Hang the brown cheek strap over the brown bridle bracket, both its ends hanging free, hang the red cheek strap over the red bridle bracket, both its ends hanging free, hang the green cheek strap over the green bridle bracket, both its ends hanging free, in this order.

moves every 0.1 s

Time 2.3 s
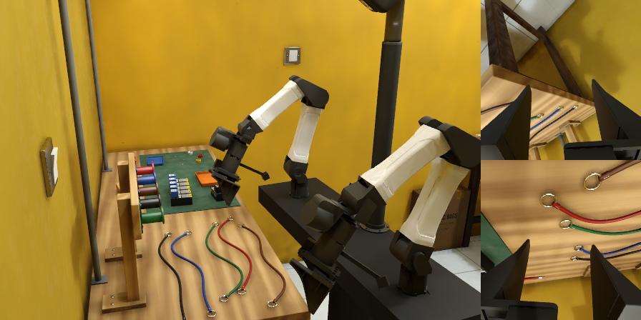C519 R482666605455587479513483402075 L536665461452587486465467413075

hold
R506498499502496498500
R515494498505490496495
R521488492507482495500
R523480484509476496496
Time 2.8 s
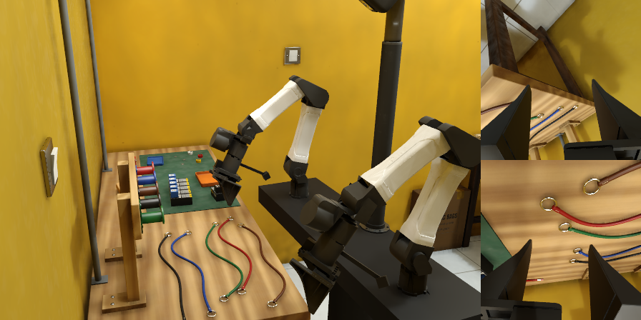C519 R484666605458588479516484403070 L536665461452587486465467413075

R521471477509471499500
R517465473508470501497
R516466472508469501500
R516469472508469500496
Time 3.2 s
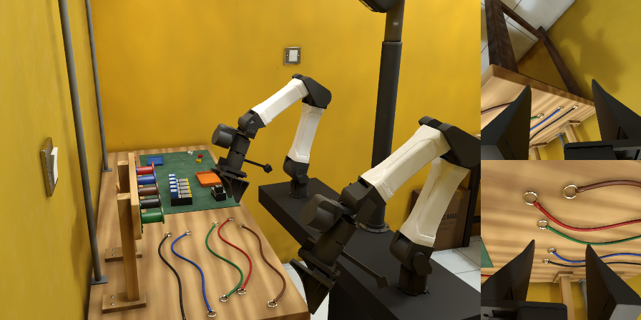C519 R488660598464590475537489408063 L536665461452587486465467413075

R516472471509469500500
R515476470509469500497
R515480469509469500500
R514485468509469500496
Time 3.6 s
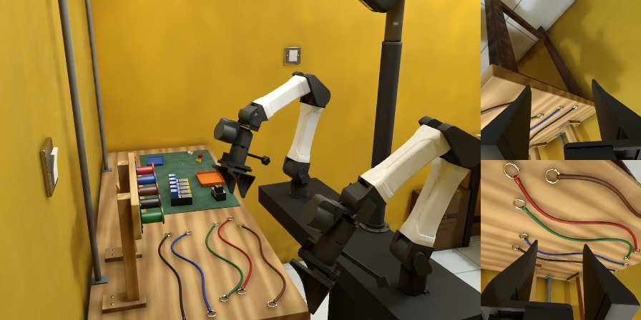C519 R492652588470590469563495423056 L536665461452587486465467413075

R514488467508469501500
R513490466507469502496
R511493462506469504500
R509496459505469505496
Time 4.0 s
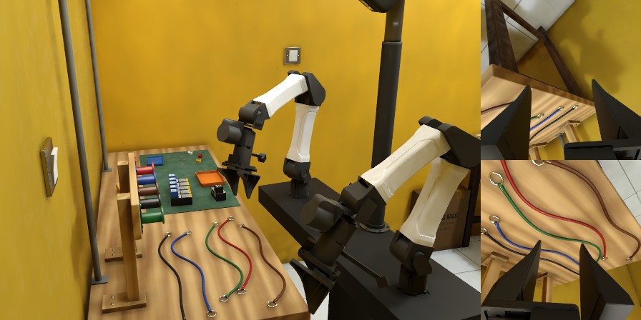C519 R496649578477592467581499442048 L536665461452587486465467413075

R507501454504469507500
R506506451502469508496
R507512449501469509500
R507517447501469509496
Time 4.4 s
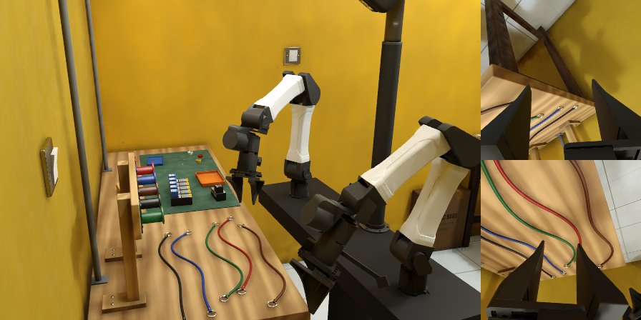C519 R500651567484592465594503466040 L536665461452587486465467413075

R509523447501469509500
R511527447502469508496
R514531449502470507500
R517534452504472505500
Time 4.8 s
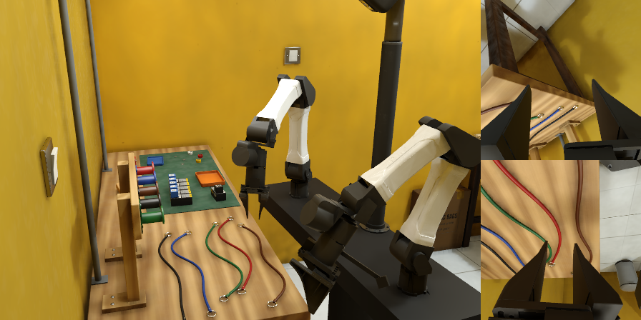C519 R505659556490593465599508492032 L536665461452587486465467413075

R517532458504476504500
R514526465503481503500
R509518473501487503500
R503509481500492503497
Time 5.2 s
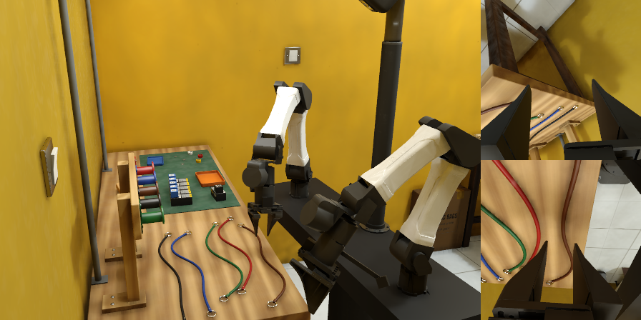C519 R511668548496595469599508512032 L536665461452587486465467413075

R498502485499495503497
R496499488
R495498490498498502500
R496499491
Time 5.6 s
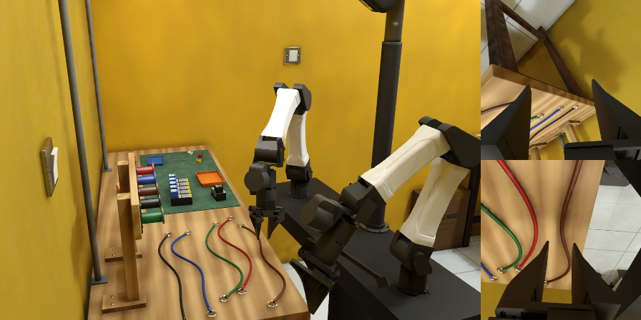C519 R512669546496595469599509515029 L536665461452587486465467413075

hold
hold
R495506485496502503497
R493514480495506505500
R498526480497506504500
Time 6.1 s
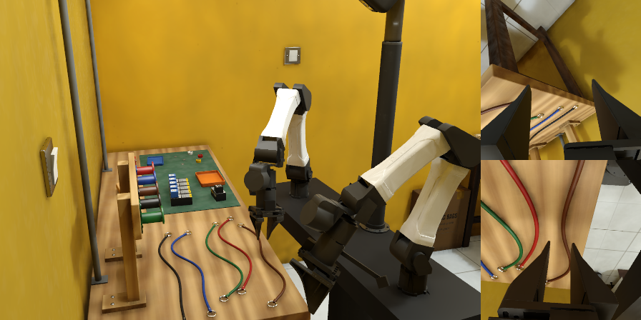C519 R511669545496595468599509514026 L536665461452587486465467413075

R504538483500505503500
R508541489502504501500
R508539495504503500500
R506533499
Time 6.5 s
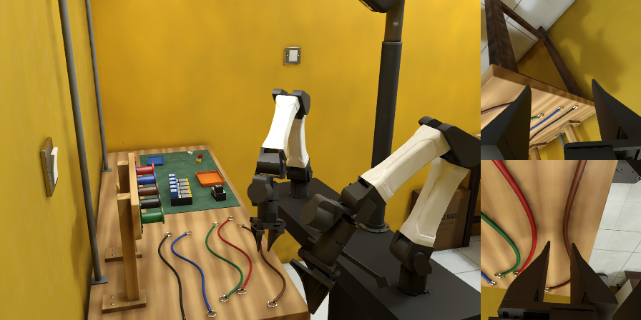C519 R512677541493595468599511511026 L536665461452587486465467413075

R502526499
R501521499501501501500
R501519500501501501474
R502517502502500500500
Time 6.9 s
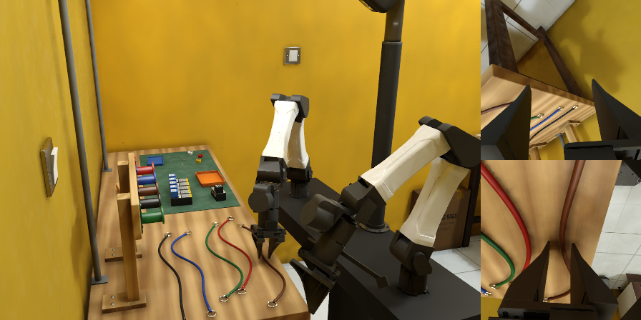C519 R513681540493595470599511510026 L536665461452587486465467413075

R503515503
R498514503
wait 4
R499508508504497502500
R500500513506494504500
R499485515506491506500
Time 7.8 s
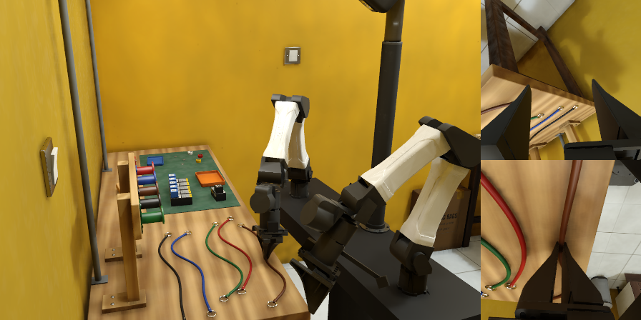C519 R514682540494595470599510511006 L536665461452587486465467413075

R498467517506488508500
R497445517504486511500
R497424514500485513500
R498409508496484515500
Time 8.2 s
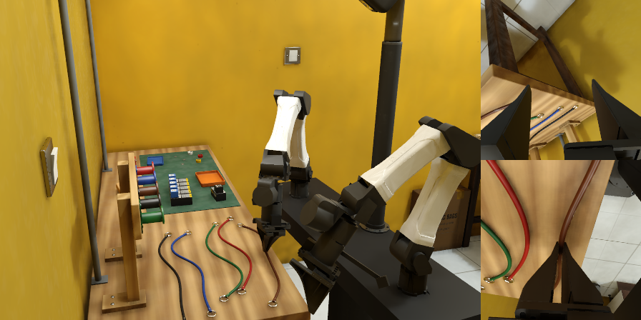C519 R513674544491596473597515520006 L536665461452587486465467413075

R498402504493483517500
R497401501492483518500
R495402500492483519500
R491403498492484520500
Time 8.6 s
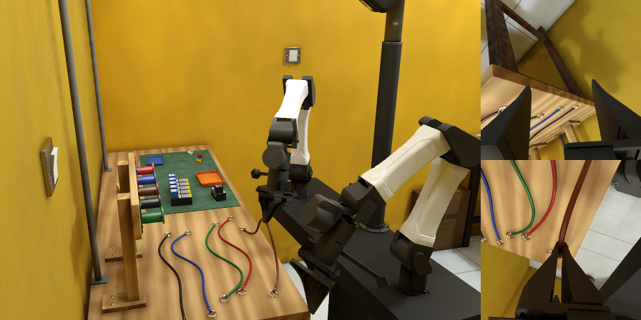C519 R513650543482591462590530530006 L536665461452587486465467413075

R485404494491486521500
R475406490489489523500
R464410486488492524500
R450417484487497525500
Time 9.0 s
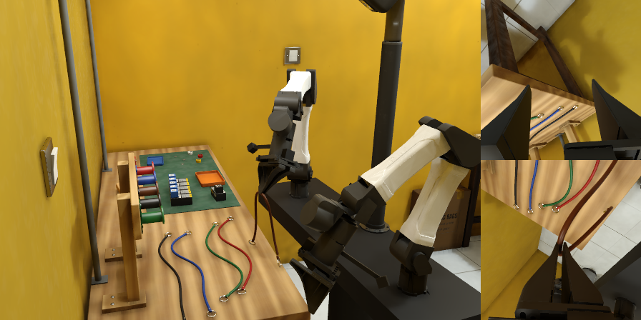C519 R510629540474583451582546535006 L536665461452587486465467413075

R436427482488501525500
R423440482489506525500
R413454480491509524500
R409470478494511523500
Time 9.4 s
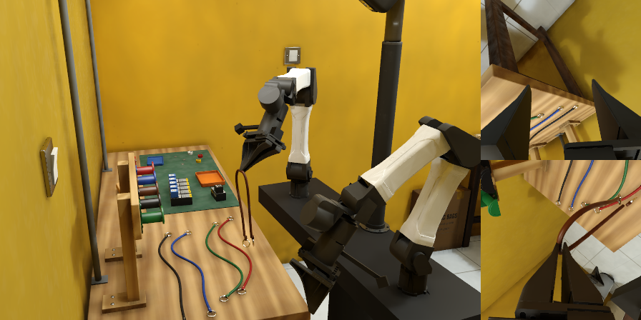C519 R493609536457570443571565527006 L536665461452587486465467413075

R409481478497511521500
R412486482498511519500
R416486485498510518500
R425486488498509516500
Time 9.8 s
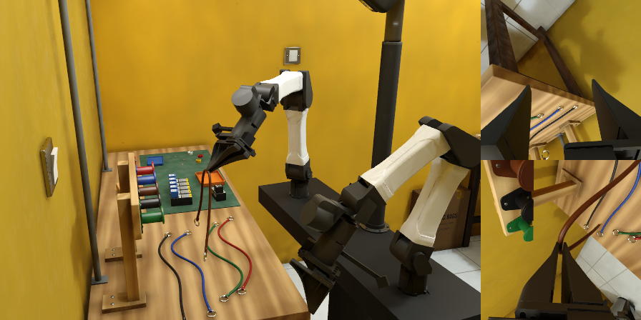C519 R472609531443563448564574520006 L536665461452587486465467413075

R435486489498508514500
R449488490498506511500
R462489491498505508500
hold
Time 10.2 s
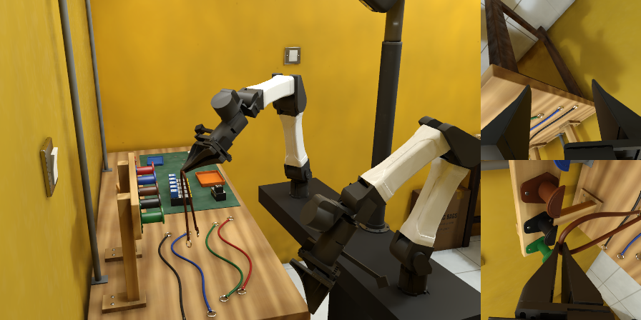C519 R457608530434558452558580516006 L536665461452587486465467413075

hold
hold
hold
hold
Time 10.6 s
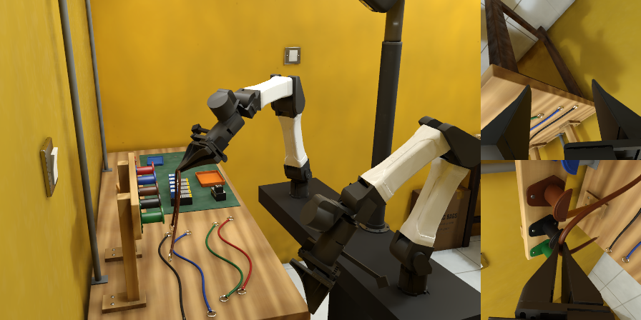C519 R455607529433557452558580515006 L536665461452587486465467413075

hold
hold
hold
hold
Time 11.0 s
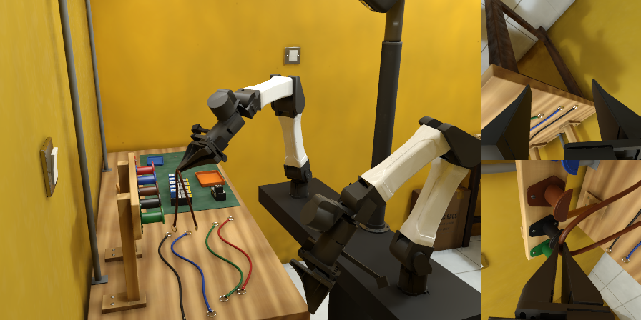C519 R455607529433557452558580515006 L536665461452587486465467413075

hold
hold
hold
hold
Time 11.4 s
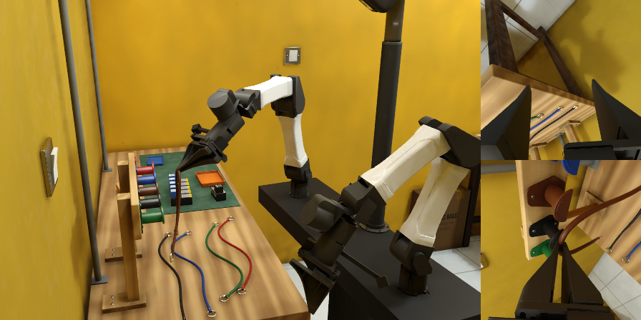C519 R455607529433557452558580515006 L536665461452587486465467413075

hold
hold
hold
hold
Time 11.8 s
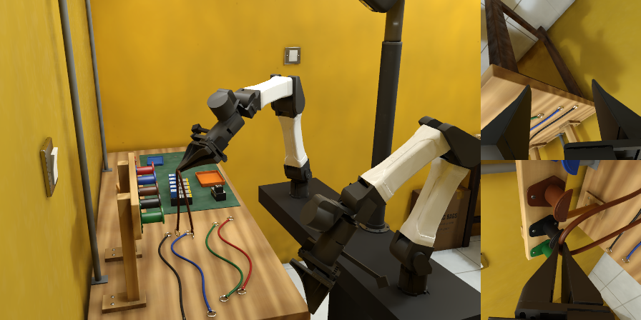C519 R455607529433557452558580515006 L536665461452587486465467413075

hold
hold
hold
hold
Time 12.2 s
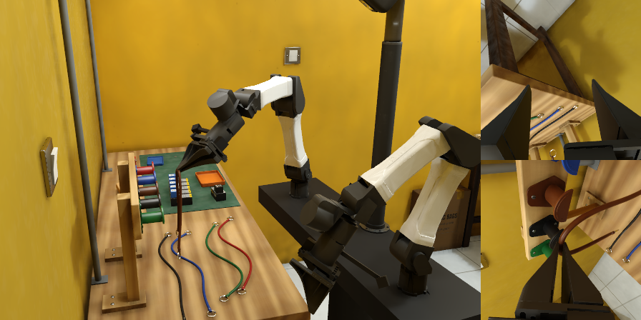C519 R455607529433557452558580515006 L536665461452587486465467413075

hold
R490497496499501502500
R488499495500500501500
R481501495
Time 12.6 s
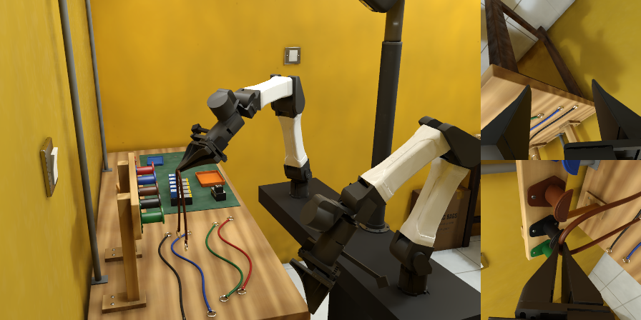C519 R455607529433557452558580515006 L536665461452587486465467413075

R475504495501500499500
R469507496502500498500
R465509496503500497500
R464513496503500495500
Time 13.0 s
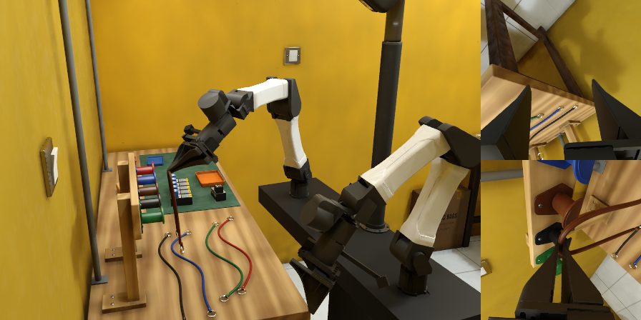C519 R448607528432557453558581514006 L536665461452587486465467413075

R465516496504499494500
R469520496503500492500
R473523497503500490500
R478524497502501489500
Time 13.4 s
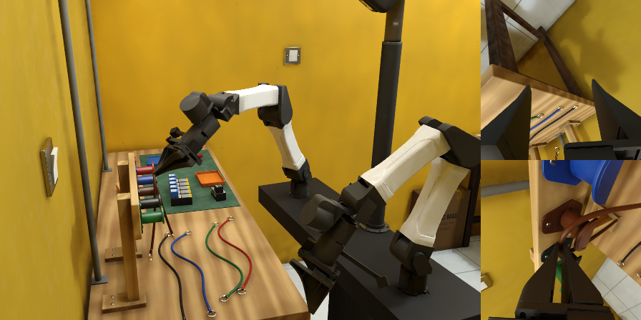C519 R439610526434559454561578514006 L536665461452587486465467413075

R483524497502501489500
R488520497501501491500
R491517498500501493510
R496514499500501494507
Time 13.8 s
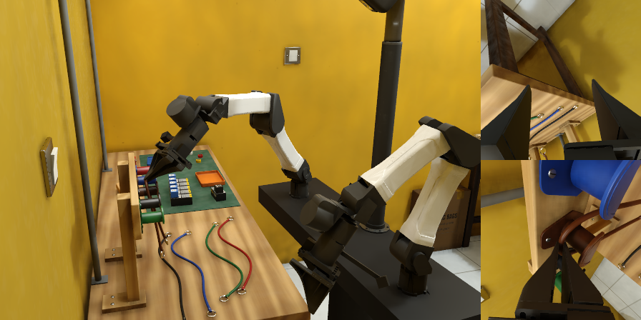C519 R434613525437563455565575514014 L536665461452587486465467413075

R498512501
hold
hold
hold
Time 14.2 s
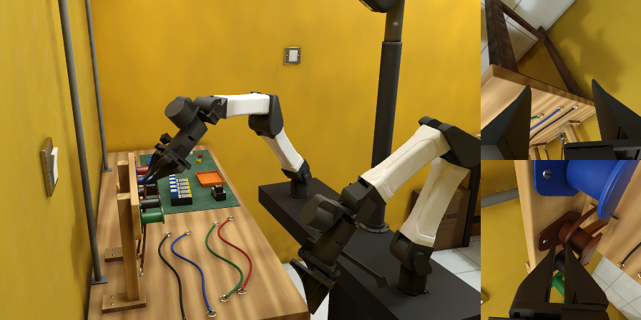C519 R434614525438564455567574513013 L536665461452587486465467413075

hold
hold
hold
hold
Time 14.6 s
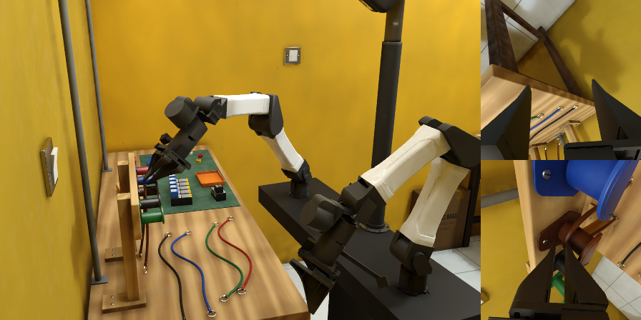C519 R434614525438564454567573513013 L536665461452587486465467413075

hold
hold
R507506507503501496500
R516502512505502495500
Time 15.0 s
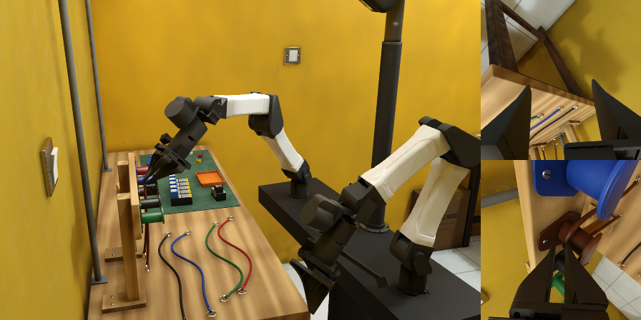C519 R434614525438564455567573513013 L536665461452587486465467413075

R530495513506498493500
R545487512506494492509
R558477513505489491500
R574475515505484488512
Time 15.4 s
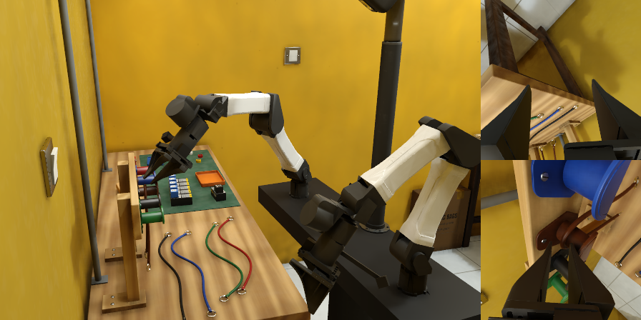C519 R437612526439566455567572515021 L536665461452587486465467413075

R584485518505481485500
R585502520506479483500
R573521524506481483500
R561540530507485482500
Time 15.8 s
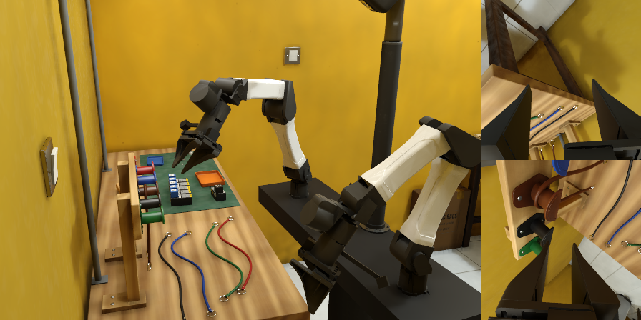C519 R457608531454573449572564527029 L536665461452587486465467413075

R554556531508487481500
R550564532508489481500
R547565531507490481500
R543561529505491482500
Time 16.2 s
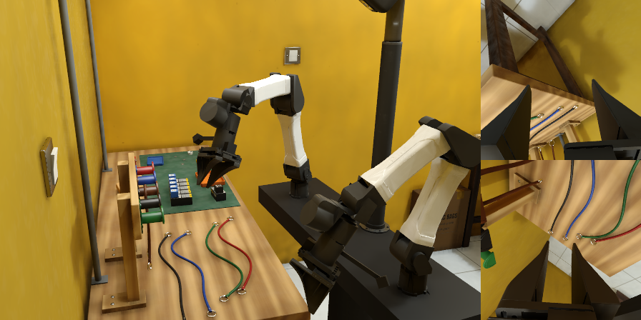C519 R469623539471584454578549539029 L536665461452587486465467413075

R539557526502492484500
R535557523501493485500
R532561521501495485500
R530567520502495485500
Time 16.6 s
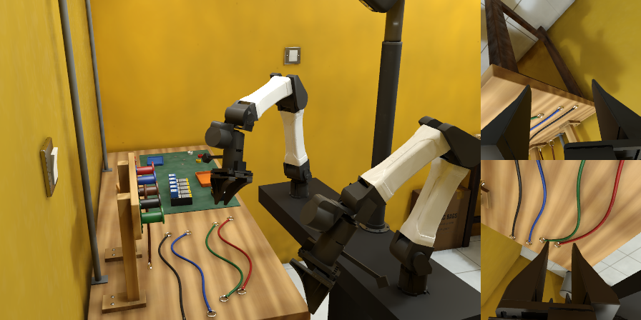C519 R482644549490591461583529548029 L536665461452587486465467413075

R528571521504497485500
R525572522506498485500
R521565521506499487500
R516555517506499489500
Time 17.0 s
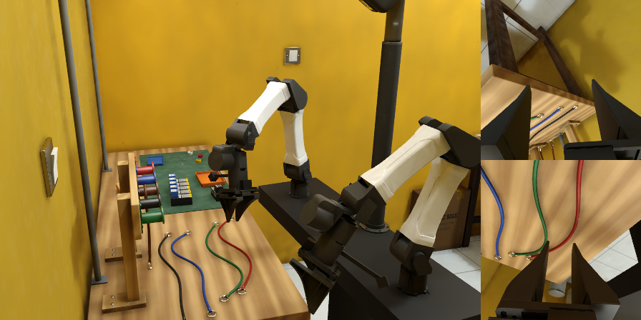C519 R490661556503594467585515550029 L536665461452587486465467413075

R511541512505500492500
hold
hold
hold
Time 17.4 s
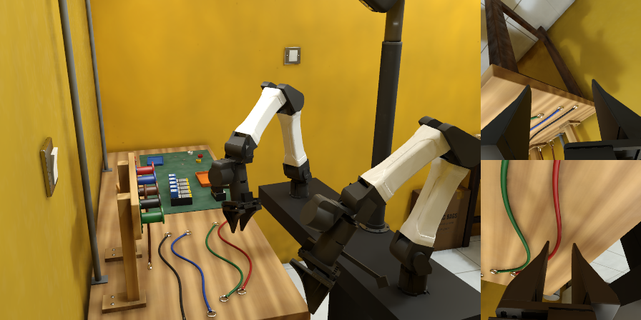C519 R492670559509595471586507551029 L536665461452587486465467413075

R495512494498502501497
R492518490498505503500
R495529490500505503500
R501538493503505502500
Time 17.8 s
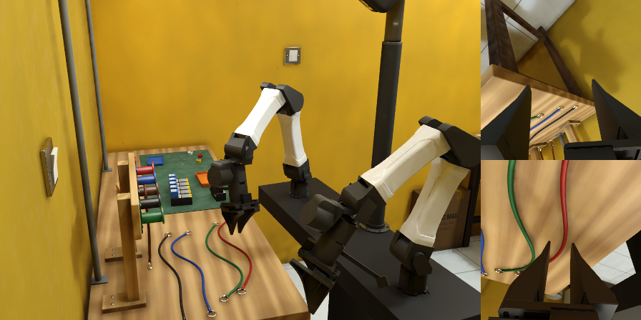C519 R491671557507595469586510550026 L536665461452587486465467413075

R505540497
R507536499505502500500
R506529499
R503522498
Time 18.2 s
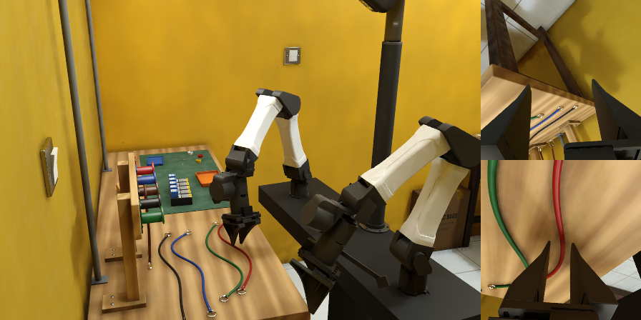C519 R493680557507596473587508548026 L536665461452587486465467413075

R502519498
R504518500502501500475
R505517502
hold
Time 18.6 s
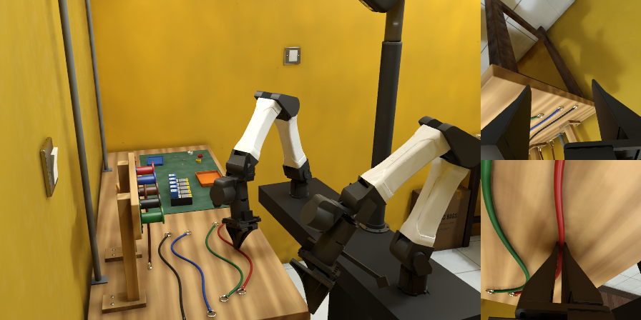C519 R492682556506596472587509548005 L536665461452587486465467413075

R505514503503500499500
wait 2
R506508508504499499500
R507501512505498499500
R508488514505497500500
R508472515505496501500
R508451514503495504500
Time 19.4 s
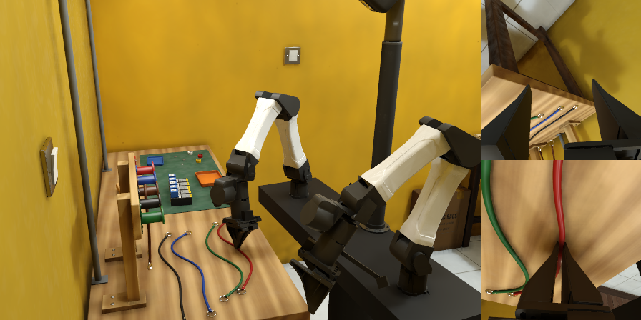C519 R493682556506596473587508548005 L536665461452587486465467413075

R506431510499494507500
R503417505496494510500
R500410502493493511500
R499409501493494512500
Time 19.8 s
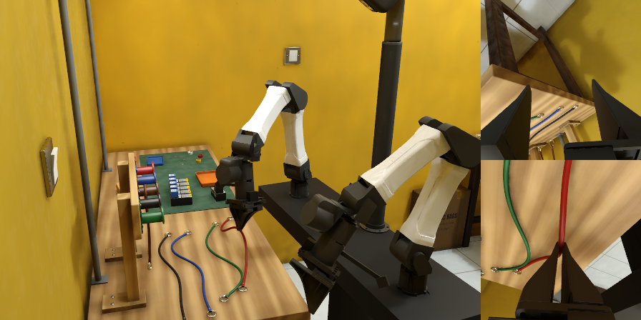C519 R494668559502596473585512551005 L536665461452587486465467413075

R500410502493494512500
R500412504494494512500
R498412504493495512500
R490412504492497514500
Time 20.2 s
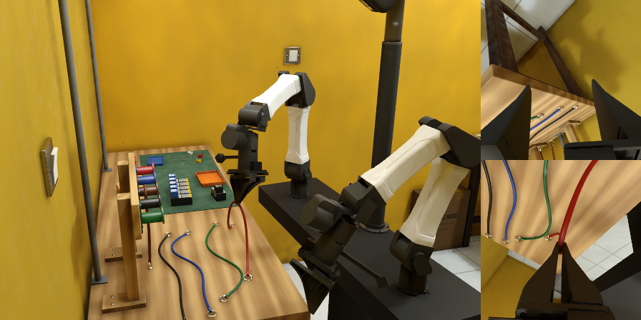C519 R493642557492593463580528553005 L536665461452587486465467413075

R480412504490500516500
R466416505489503518500
R452422505488507519500
R436434508488511520500
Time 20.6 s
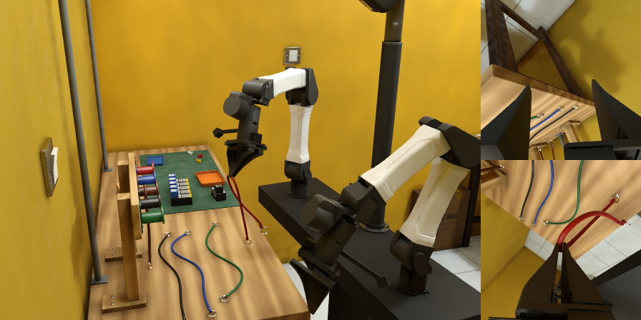C519 R487621556480586453576544548005 L536665461452587486465467413075

R426445511489514520500
R421460514491515518500
R418473516493515517500
R418482517495515515500
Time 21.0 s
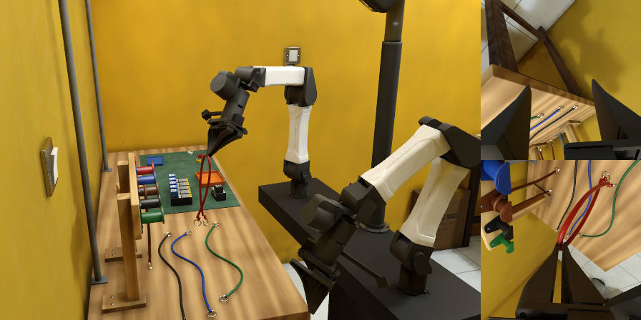C519 R469608561462578450574558533005 L536665461452587486465467413075

R423486519497514513500
R431486518497512512500
R441486516497510511500
R454487512498508509500
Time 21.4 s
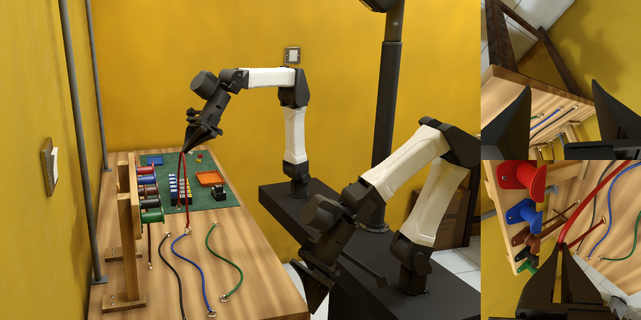C519 R453608566451574454574563524005 L536665461452587486465467413075

R466489508
R476490504499504506500
hold
hold
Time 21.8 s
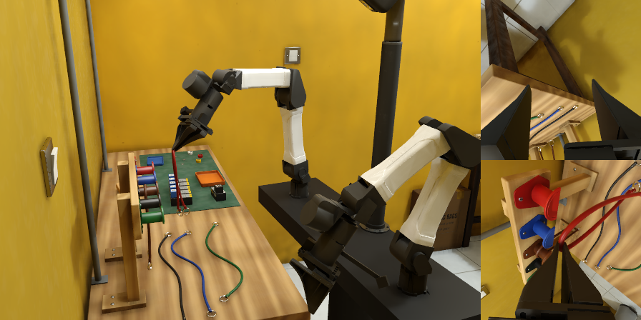C519 R446607569447572456573566520005 L536665461452587486465467413075

hold
hold
hold
hold
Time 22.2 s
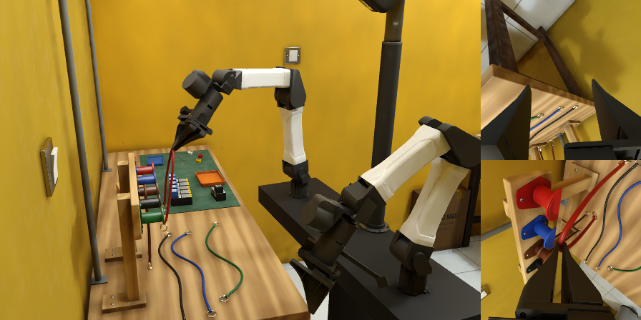C519 R445607569446572456572566519005 L536665461452587486465467413075

hold
hold
hold
hold
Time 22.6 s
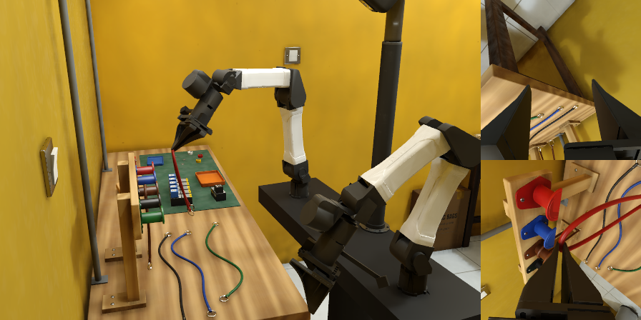C519 R445607569446572456572566519005 L536665461452587486465467413075

hold
hold
R490493499
hold
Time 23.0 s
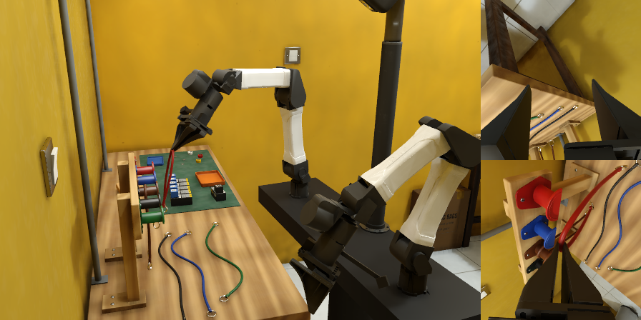C519 R445607569446572456572566519005 L536665461452587486465467413075

hold
hold
hold
hold
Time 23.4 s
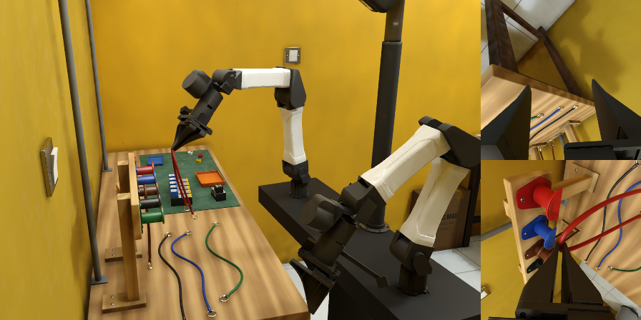C519 R445607569446572456572566519005 L536665461452587486465467413075

hold
hold
hold
R487495499499502503500
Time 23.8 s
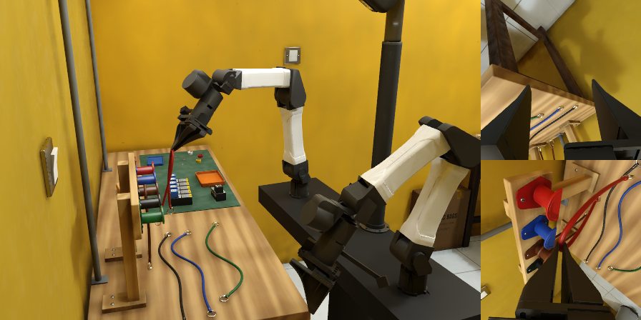C519 R445607569446572456572566519005 L536665461452587486465467413075

R483498499500503503500
R477500498500503502500
R471502497501504502500
R467505496501503500500
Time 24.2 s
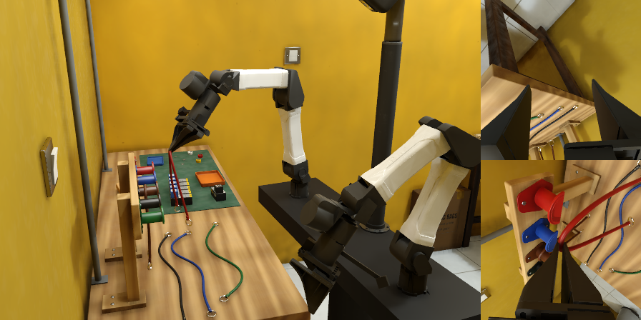C519 R443608568446572457573566519005 L536665461452587486465467413075

R465507494501502499500
R466510494502501496500
R469513495502500493500
R472517496502500491500
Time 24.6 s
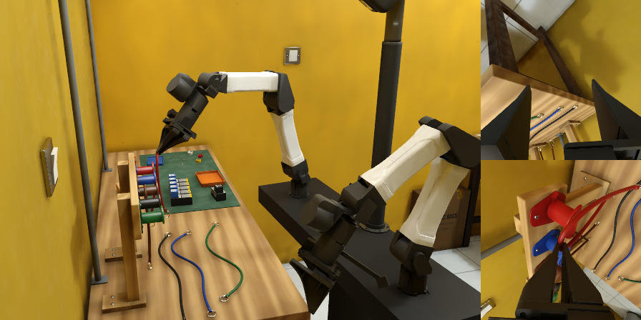C519 R433609566445572458573566517005 L536665461452587486465467413075

R476520496502500489500
R480522497501500489500
R485523498501500489500
R488521499
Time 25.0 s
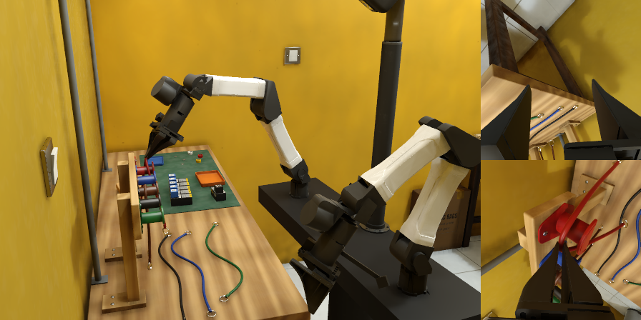C519 R426612564449576459577561517005 L536665461452587486465467413075

R491517499500501493510
R494512500500501495508
R498509501500501496500
hold
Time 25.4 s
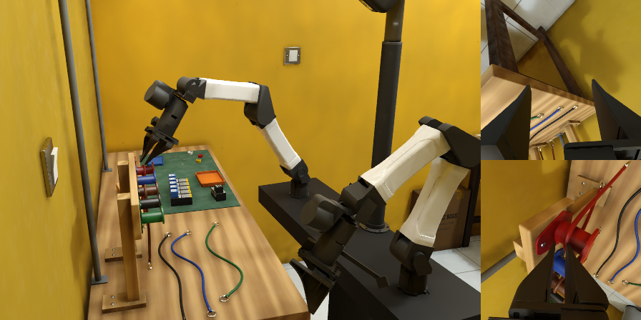C519 R424615564452578460579558517013 L536665461452587486465467413075

hold
hold
hold
hold
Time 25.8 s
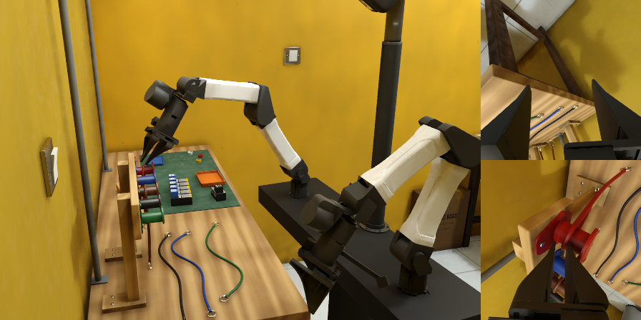C519 R424615564452578460580558517013 L536665461452587486465467413075

hold
hold
hold
hold
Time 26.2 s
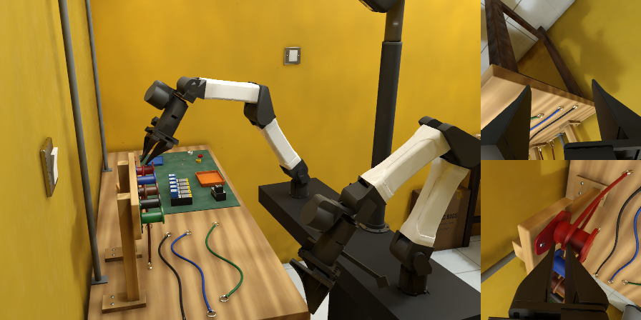C519 R424615564452578460580558517013 L536665461452587486465467413075

hold
hold
R509501505501501495500 L505500507503500495500
R517494508502502495500 L508499515505500491496
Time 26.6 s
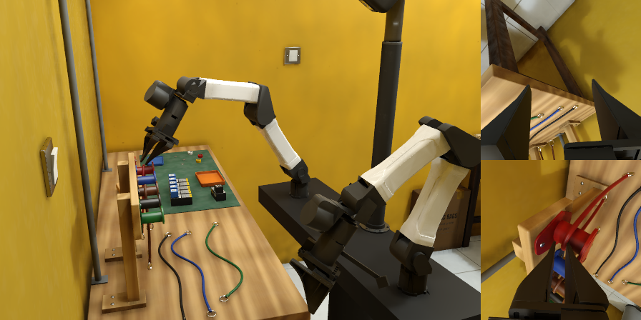C519 R424615564452578460580558517013 L536665461452587486465467413075

R518476506500501499500 L502492526507502489500
R518457502497500505506 L492481536507504489496
R525446501495498509500 L478469543507506491500
R538444503494496510513 L469461548506507493496
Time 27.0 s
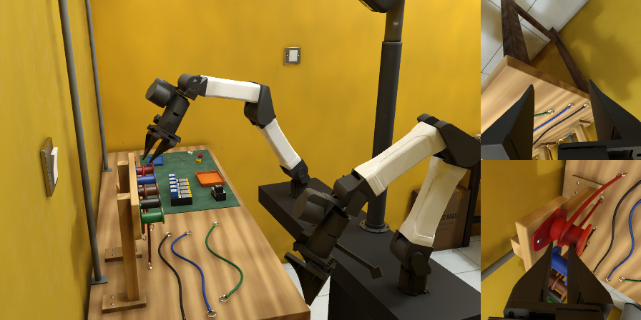C519 R427614565454579461581556518019 L535664466458590492459473413067

R557452510495495508500 L464458550506507493500
R571469521497495504521 L463458551506506493496
R569487537499498501500 L463461553505504493500
R559500551501502498517 L462464555505503493495
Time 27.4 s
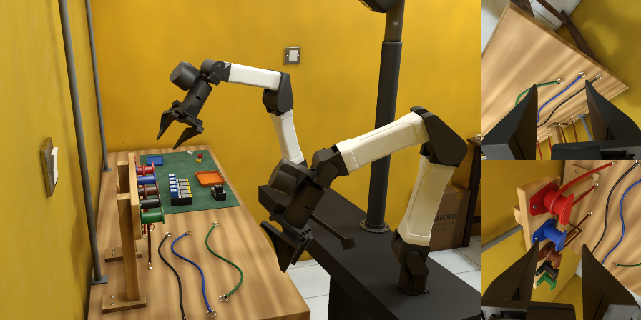C519 R443602570451576457577561519053 L521650481458591501450478416059

R543506561501507498500 L460468559505502494500
R528506564501510499506 L457474562505501494495
R515503557500511500500 L454483564506499495500
R509500543500509501500 L453493566506499496495
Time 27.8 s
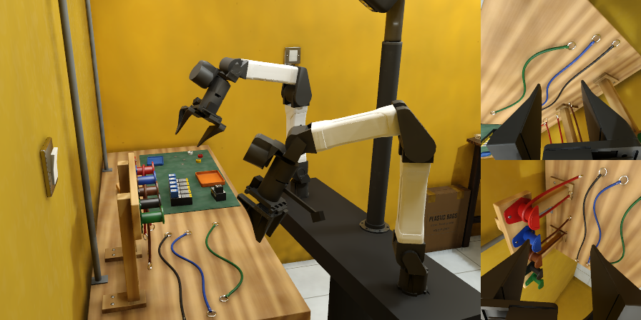C519 R454604587451578462581557513075 L507641498460591508445483418049

R505497525 L454508567506498497500
L458522568505498497495
L464536568505498496500
R501499503 L468547567505498495496
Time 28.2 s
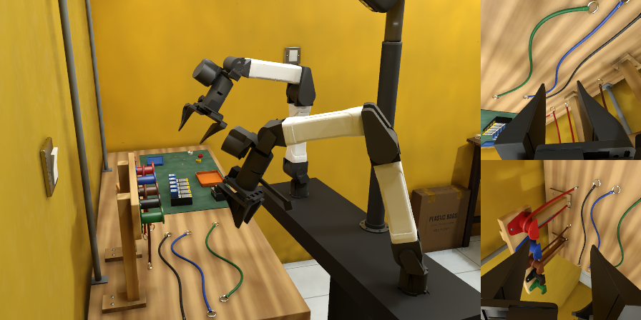C519 R455604592449578464581558510075 L494642516461591514444488418039

L471554565504497496500
L472557563504497497496
L474555559504498498500
L476551554503498498500
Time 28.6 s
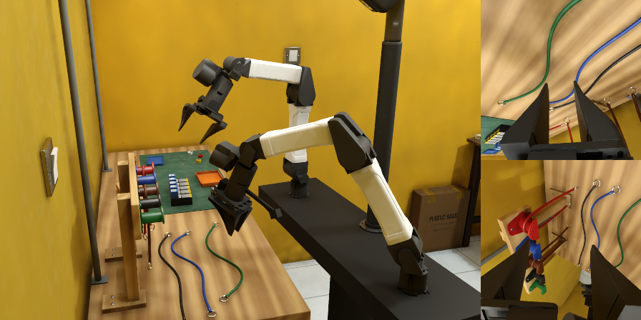C519 R455604592449578464581558510075 L489657532467593516443494418031

R501499502499500501500 L479542544502499499500
L482531534
L487520523
hold
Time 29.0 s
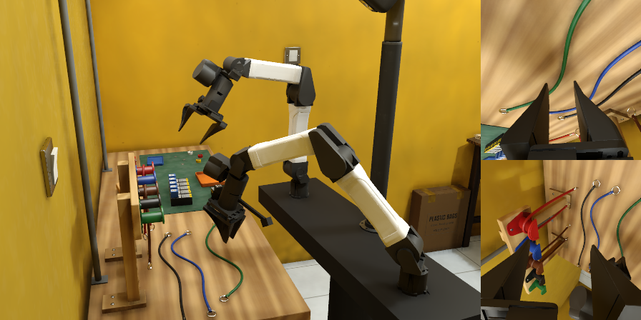C519 R455604592449578464581558510075 L485667541470594517442496419031

R501498502
L493503506501499502500
hold
L493504504501499502495
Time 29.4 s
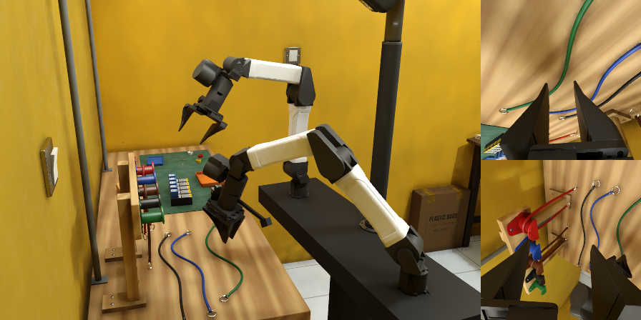C519 R455604592449578464581558510075 L485668543470594517442496418031

L490507502499500503500
L486511500498502503500
L481520499497502503500
L478530498496503503500
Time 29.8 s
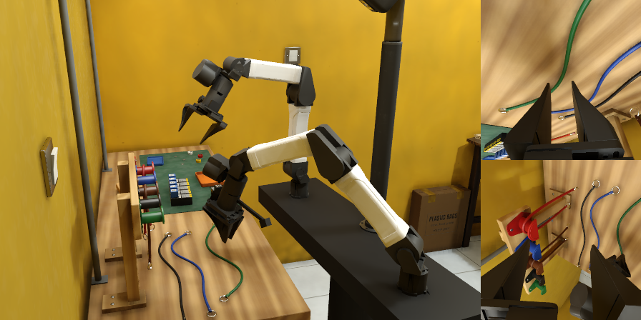C519 R455604592449578464581558510075 L484669543469594517442496418026

L476536499496503502500
L478538499
L481533499
L483525499
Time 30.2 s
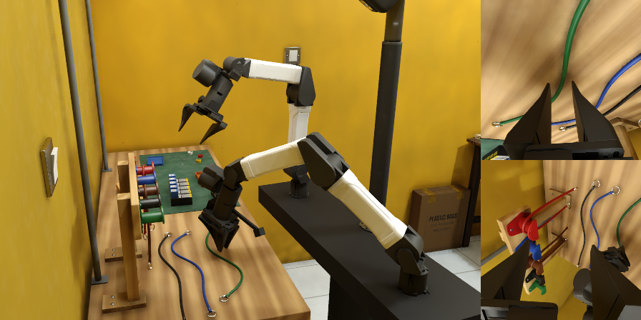C519 R455604592449578464581558510075 L480677543470594515440494420026

L485518499
L485514500
L486513501
L488514500499500502474
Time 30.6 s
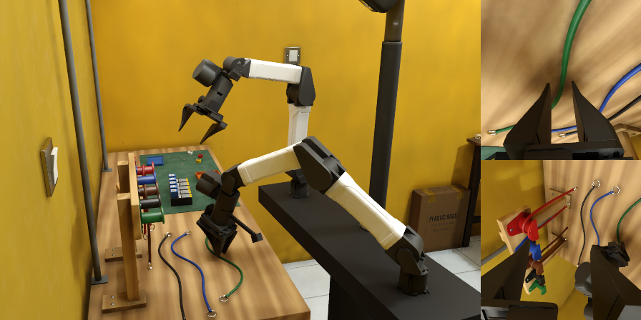C519 R455604592449578464581558510075 L479681543470594515440494420026

L491515498
L494515497498500500500
L496514496
hold
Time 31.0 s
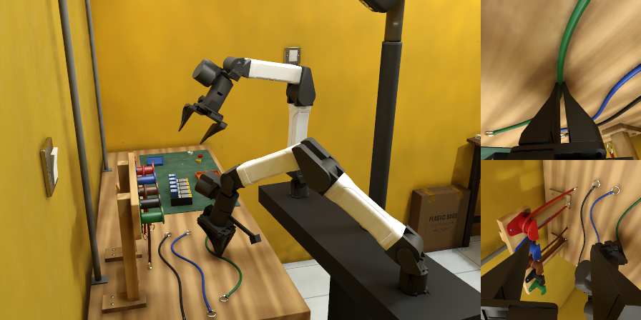C519 R455604592449578464581558510075 L478682544469594515440493420005

L497514496
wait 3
L500508496498504499500
L504501495497509499500
L508489496496514500500
L512474496496519501500
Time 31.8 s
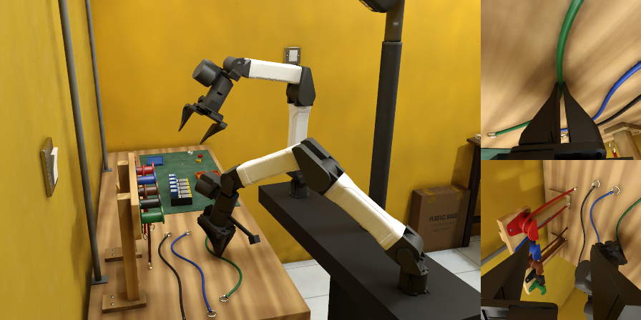C519 R455604592449578464581558510075 L478682544469594515438492422005

L513453498496522504500
L513430498497525507500
L508408502498527512500
L503394506500529516500
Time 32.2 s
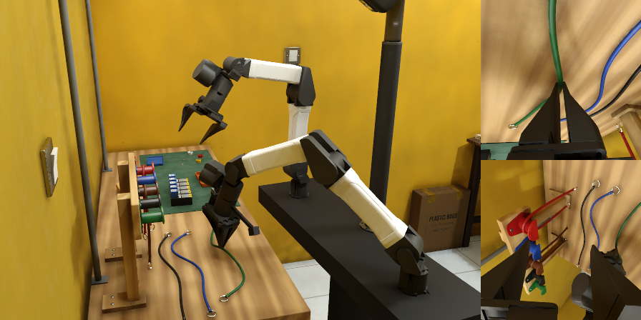C519 R455604592449578464581558510075 L480673542469594516426488433005

L500392506499529519500
L500397505498529519500
L496402503497529521500
L492405500497528523500
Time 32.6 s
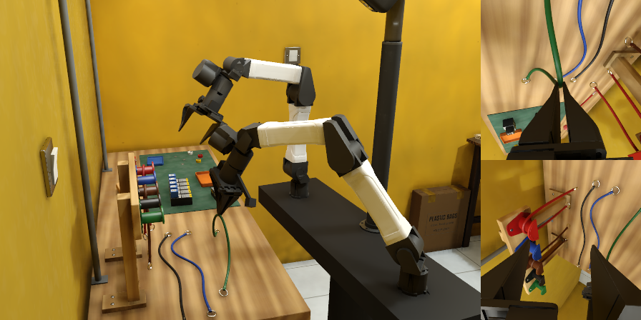C519 R455604592449578464581557510075 L479647543459588524417474450005

L487404495497526526500
L484404487496524528500
L480405474495521531500
L478409460494517533500
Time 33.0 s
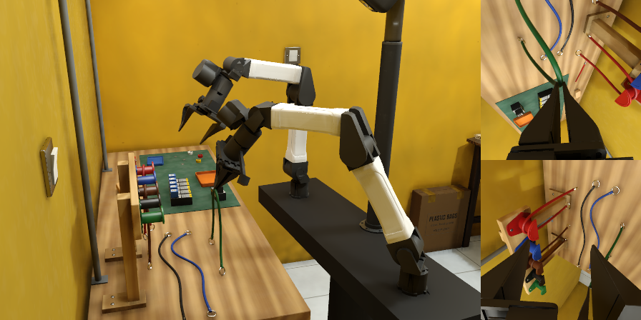C519 R455604592449578464581557510075 L476625541446579531416455470005

L473419441493512534500
L470433427491508533500
L471451420489505530500
L471465420487502527500
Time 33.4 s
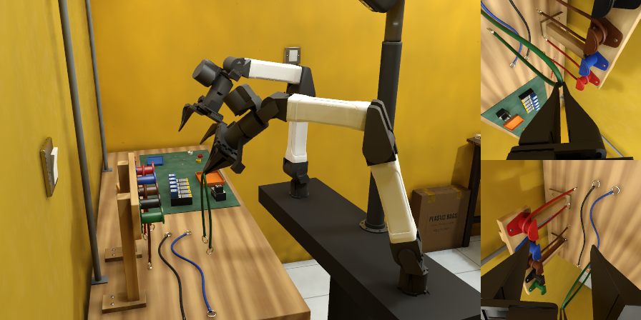C519 R455604593449578464581557510075 L470609521430565529429434477005

L475475423487501523500
L479480428487500520500
L484481435489499517500
L489481444491499515500
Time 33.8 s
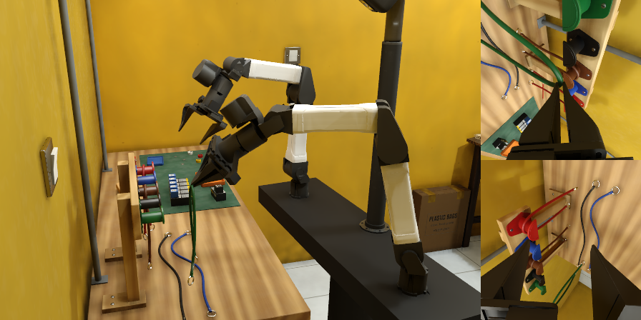C519 R455604593449578464581557510075 L465609501422560519437424482005

L493481458493499512500
L496483471
L498484484497501508500
hold
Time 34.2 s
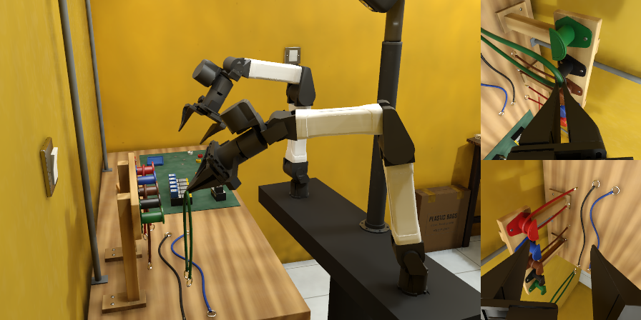C519 R455604593449578464581557510075 L464608491419557514441421485005

hold
L500487501500502505500
hold
hold
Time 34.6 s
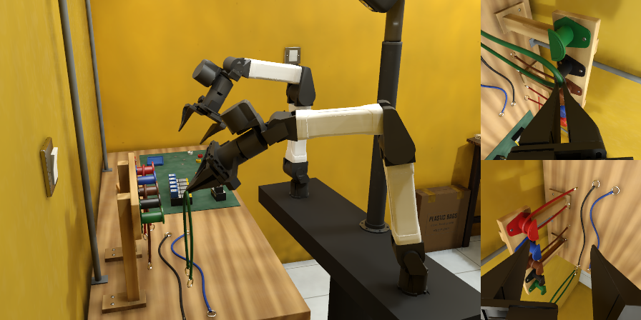C519 R455604593449578464581557510075 L464608491419557514442420485005

hold
hold
hold
hold
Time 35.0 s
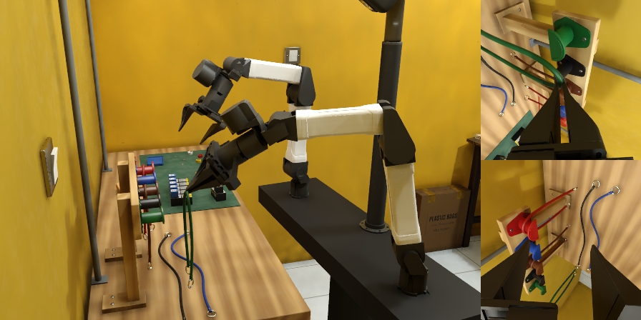C519 R455604593449578464581557510075 L464608491419557514442420485005

hold
hold
hold
hold
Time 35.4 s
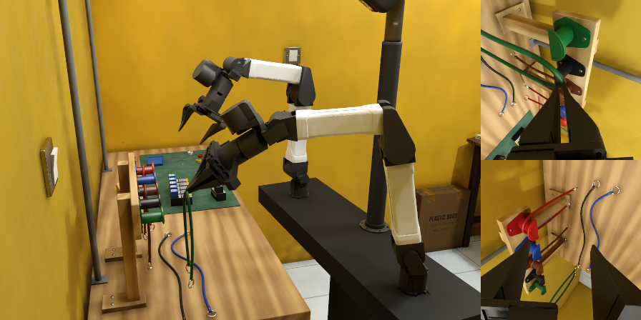C519 R455604593449578464581557510075 L464608491419557514442420485005

hold
hold
hold
hold
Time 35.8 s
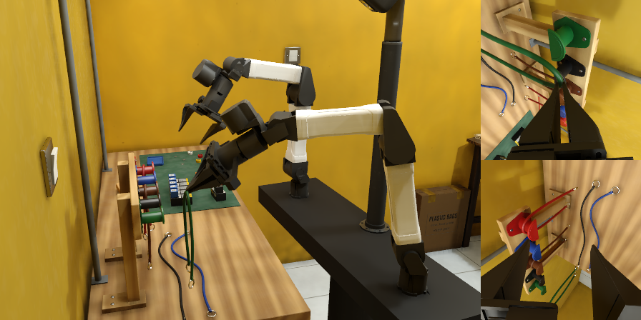C519 R455604593449578465581557510075 L464608491419557514442420485005

hold
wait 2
L498492500499503502500
L495497499499503500500
L488504497498504498500
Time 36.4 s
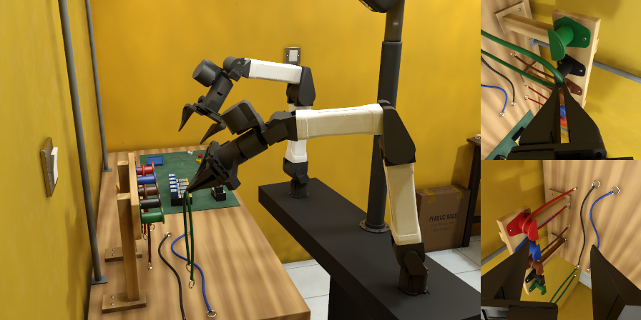C519 R455604593449578465581557510075 L464608491419557514442420486005

L480510495497504495500
L470515492497504494500
L464520490498503493500
L463522490499503492500
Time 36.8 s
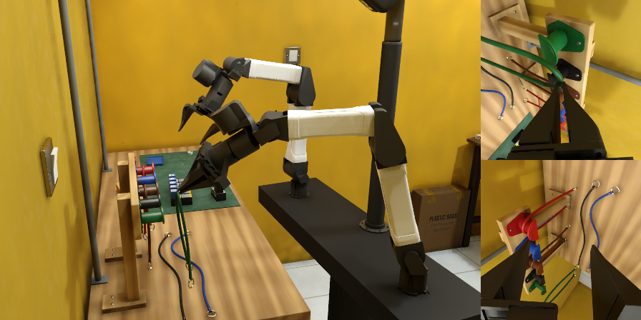C519 R455604593449578465581557510075 L458609489420558515440421488005

L464520489500502492500
L466517490501501494500
L469515492502500495500
L476518494502500494500
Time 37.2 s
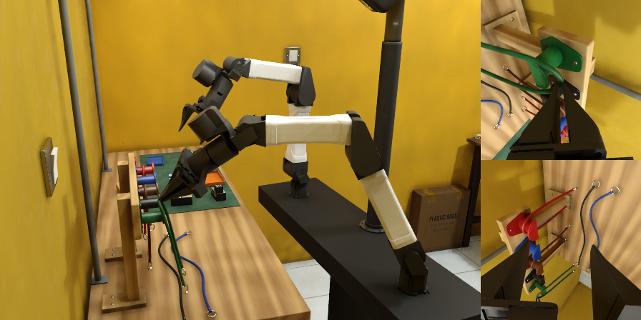C519 R455604593449578465581557510075 L447612487422561515437423488005

L482521496502500494500
L488521498503500494500
L492520498502500494510
L496517499502500495508
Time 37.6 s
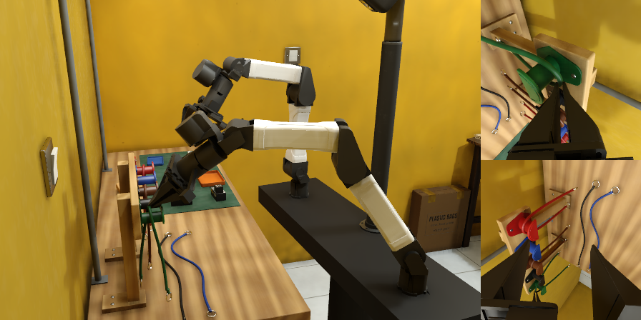C519 R455604593449578465581557510075 L443615486424563515436425487005

L499513499
L500511499
hold
hold
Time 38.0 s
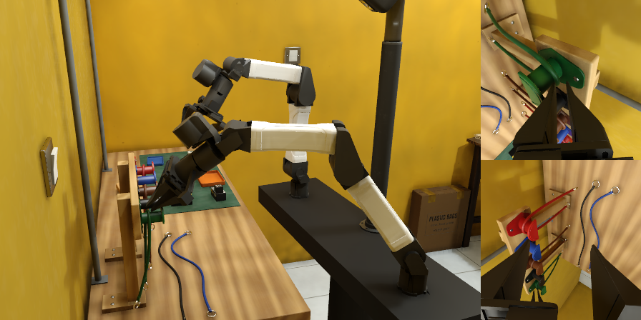C519 R455604593449578465581557509075 L442617486425564515434426487013

hold
hold
hold
hold
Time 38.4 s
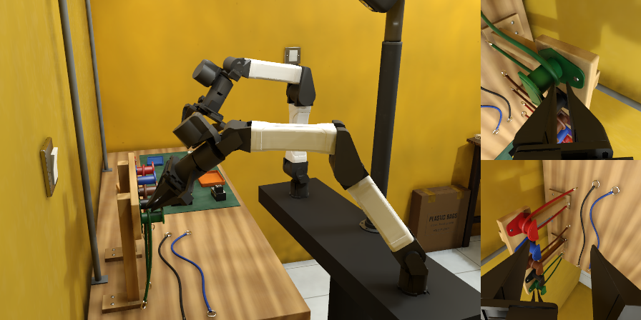C519 R455604593449578465581557509075 L442617486425564515434426487013

L508506500501499496500
L516500501501498495500
L521485503500497498500
L527468506500497502514
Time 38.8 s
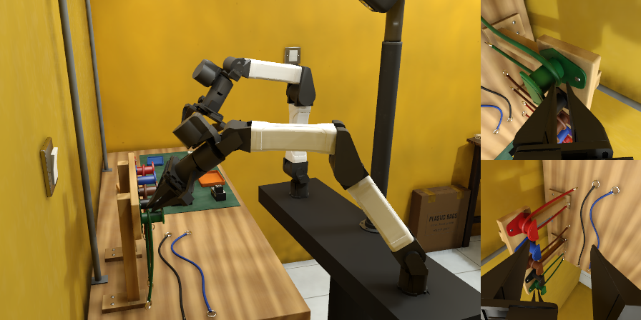C519 R455604593449578465581557509075 L443617486425565515434426487013

L537455508500496506500
L553453512501496505526
L566459517501497504500
L578474521501498500520
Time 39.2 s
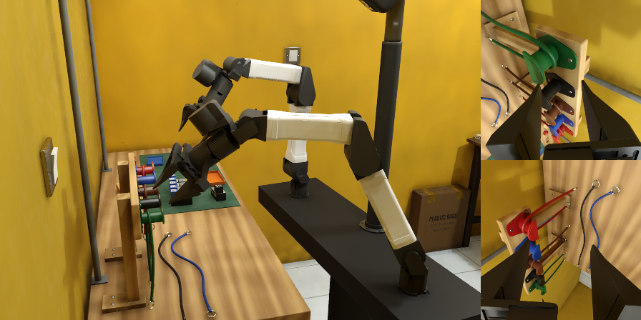C519 R455604593449578465581557509075 L452608488422561514437424486050

L578483520501499499500
L573489517500500499507
L559492513
L544493509500500501500
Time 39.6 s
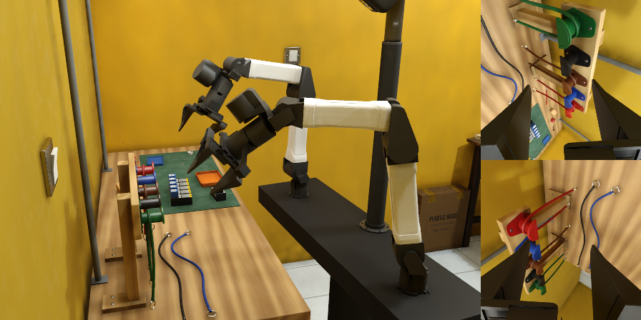C519 R455604593449578465581557509075 L473604494424563515435425487075

L528495505
hold
hold
hold
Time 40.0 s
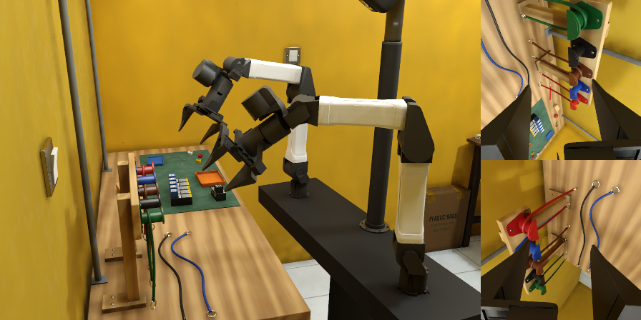C519 R455604593449578465581557509075 L479604495424563516435425487075

L503497500
hold
hold
hold
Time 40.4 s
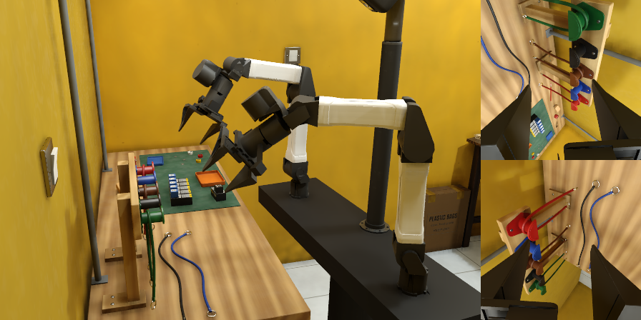C519 R455604593449578465581557509075 L479604495424563516435425487075

hold
hold
hold
hold
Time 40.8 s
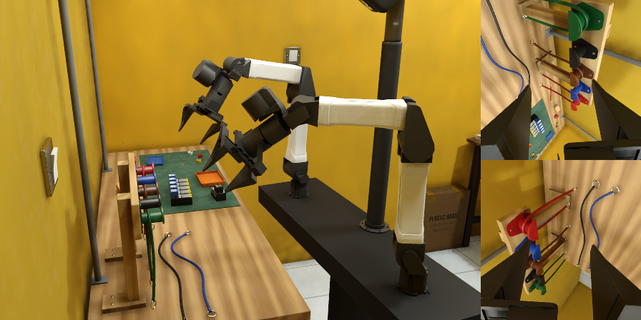C519 R455604593449578465581557509075 L479604495424563516435425487075

done
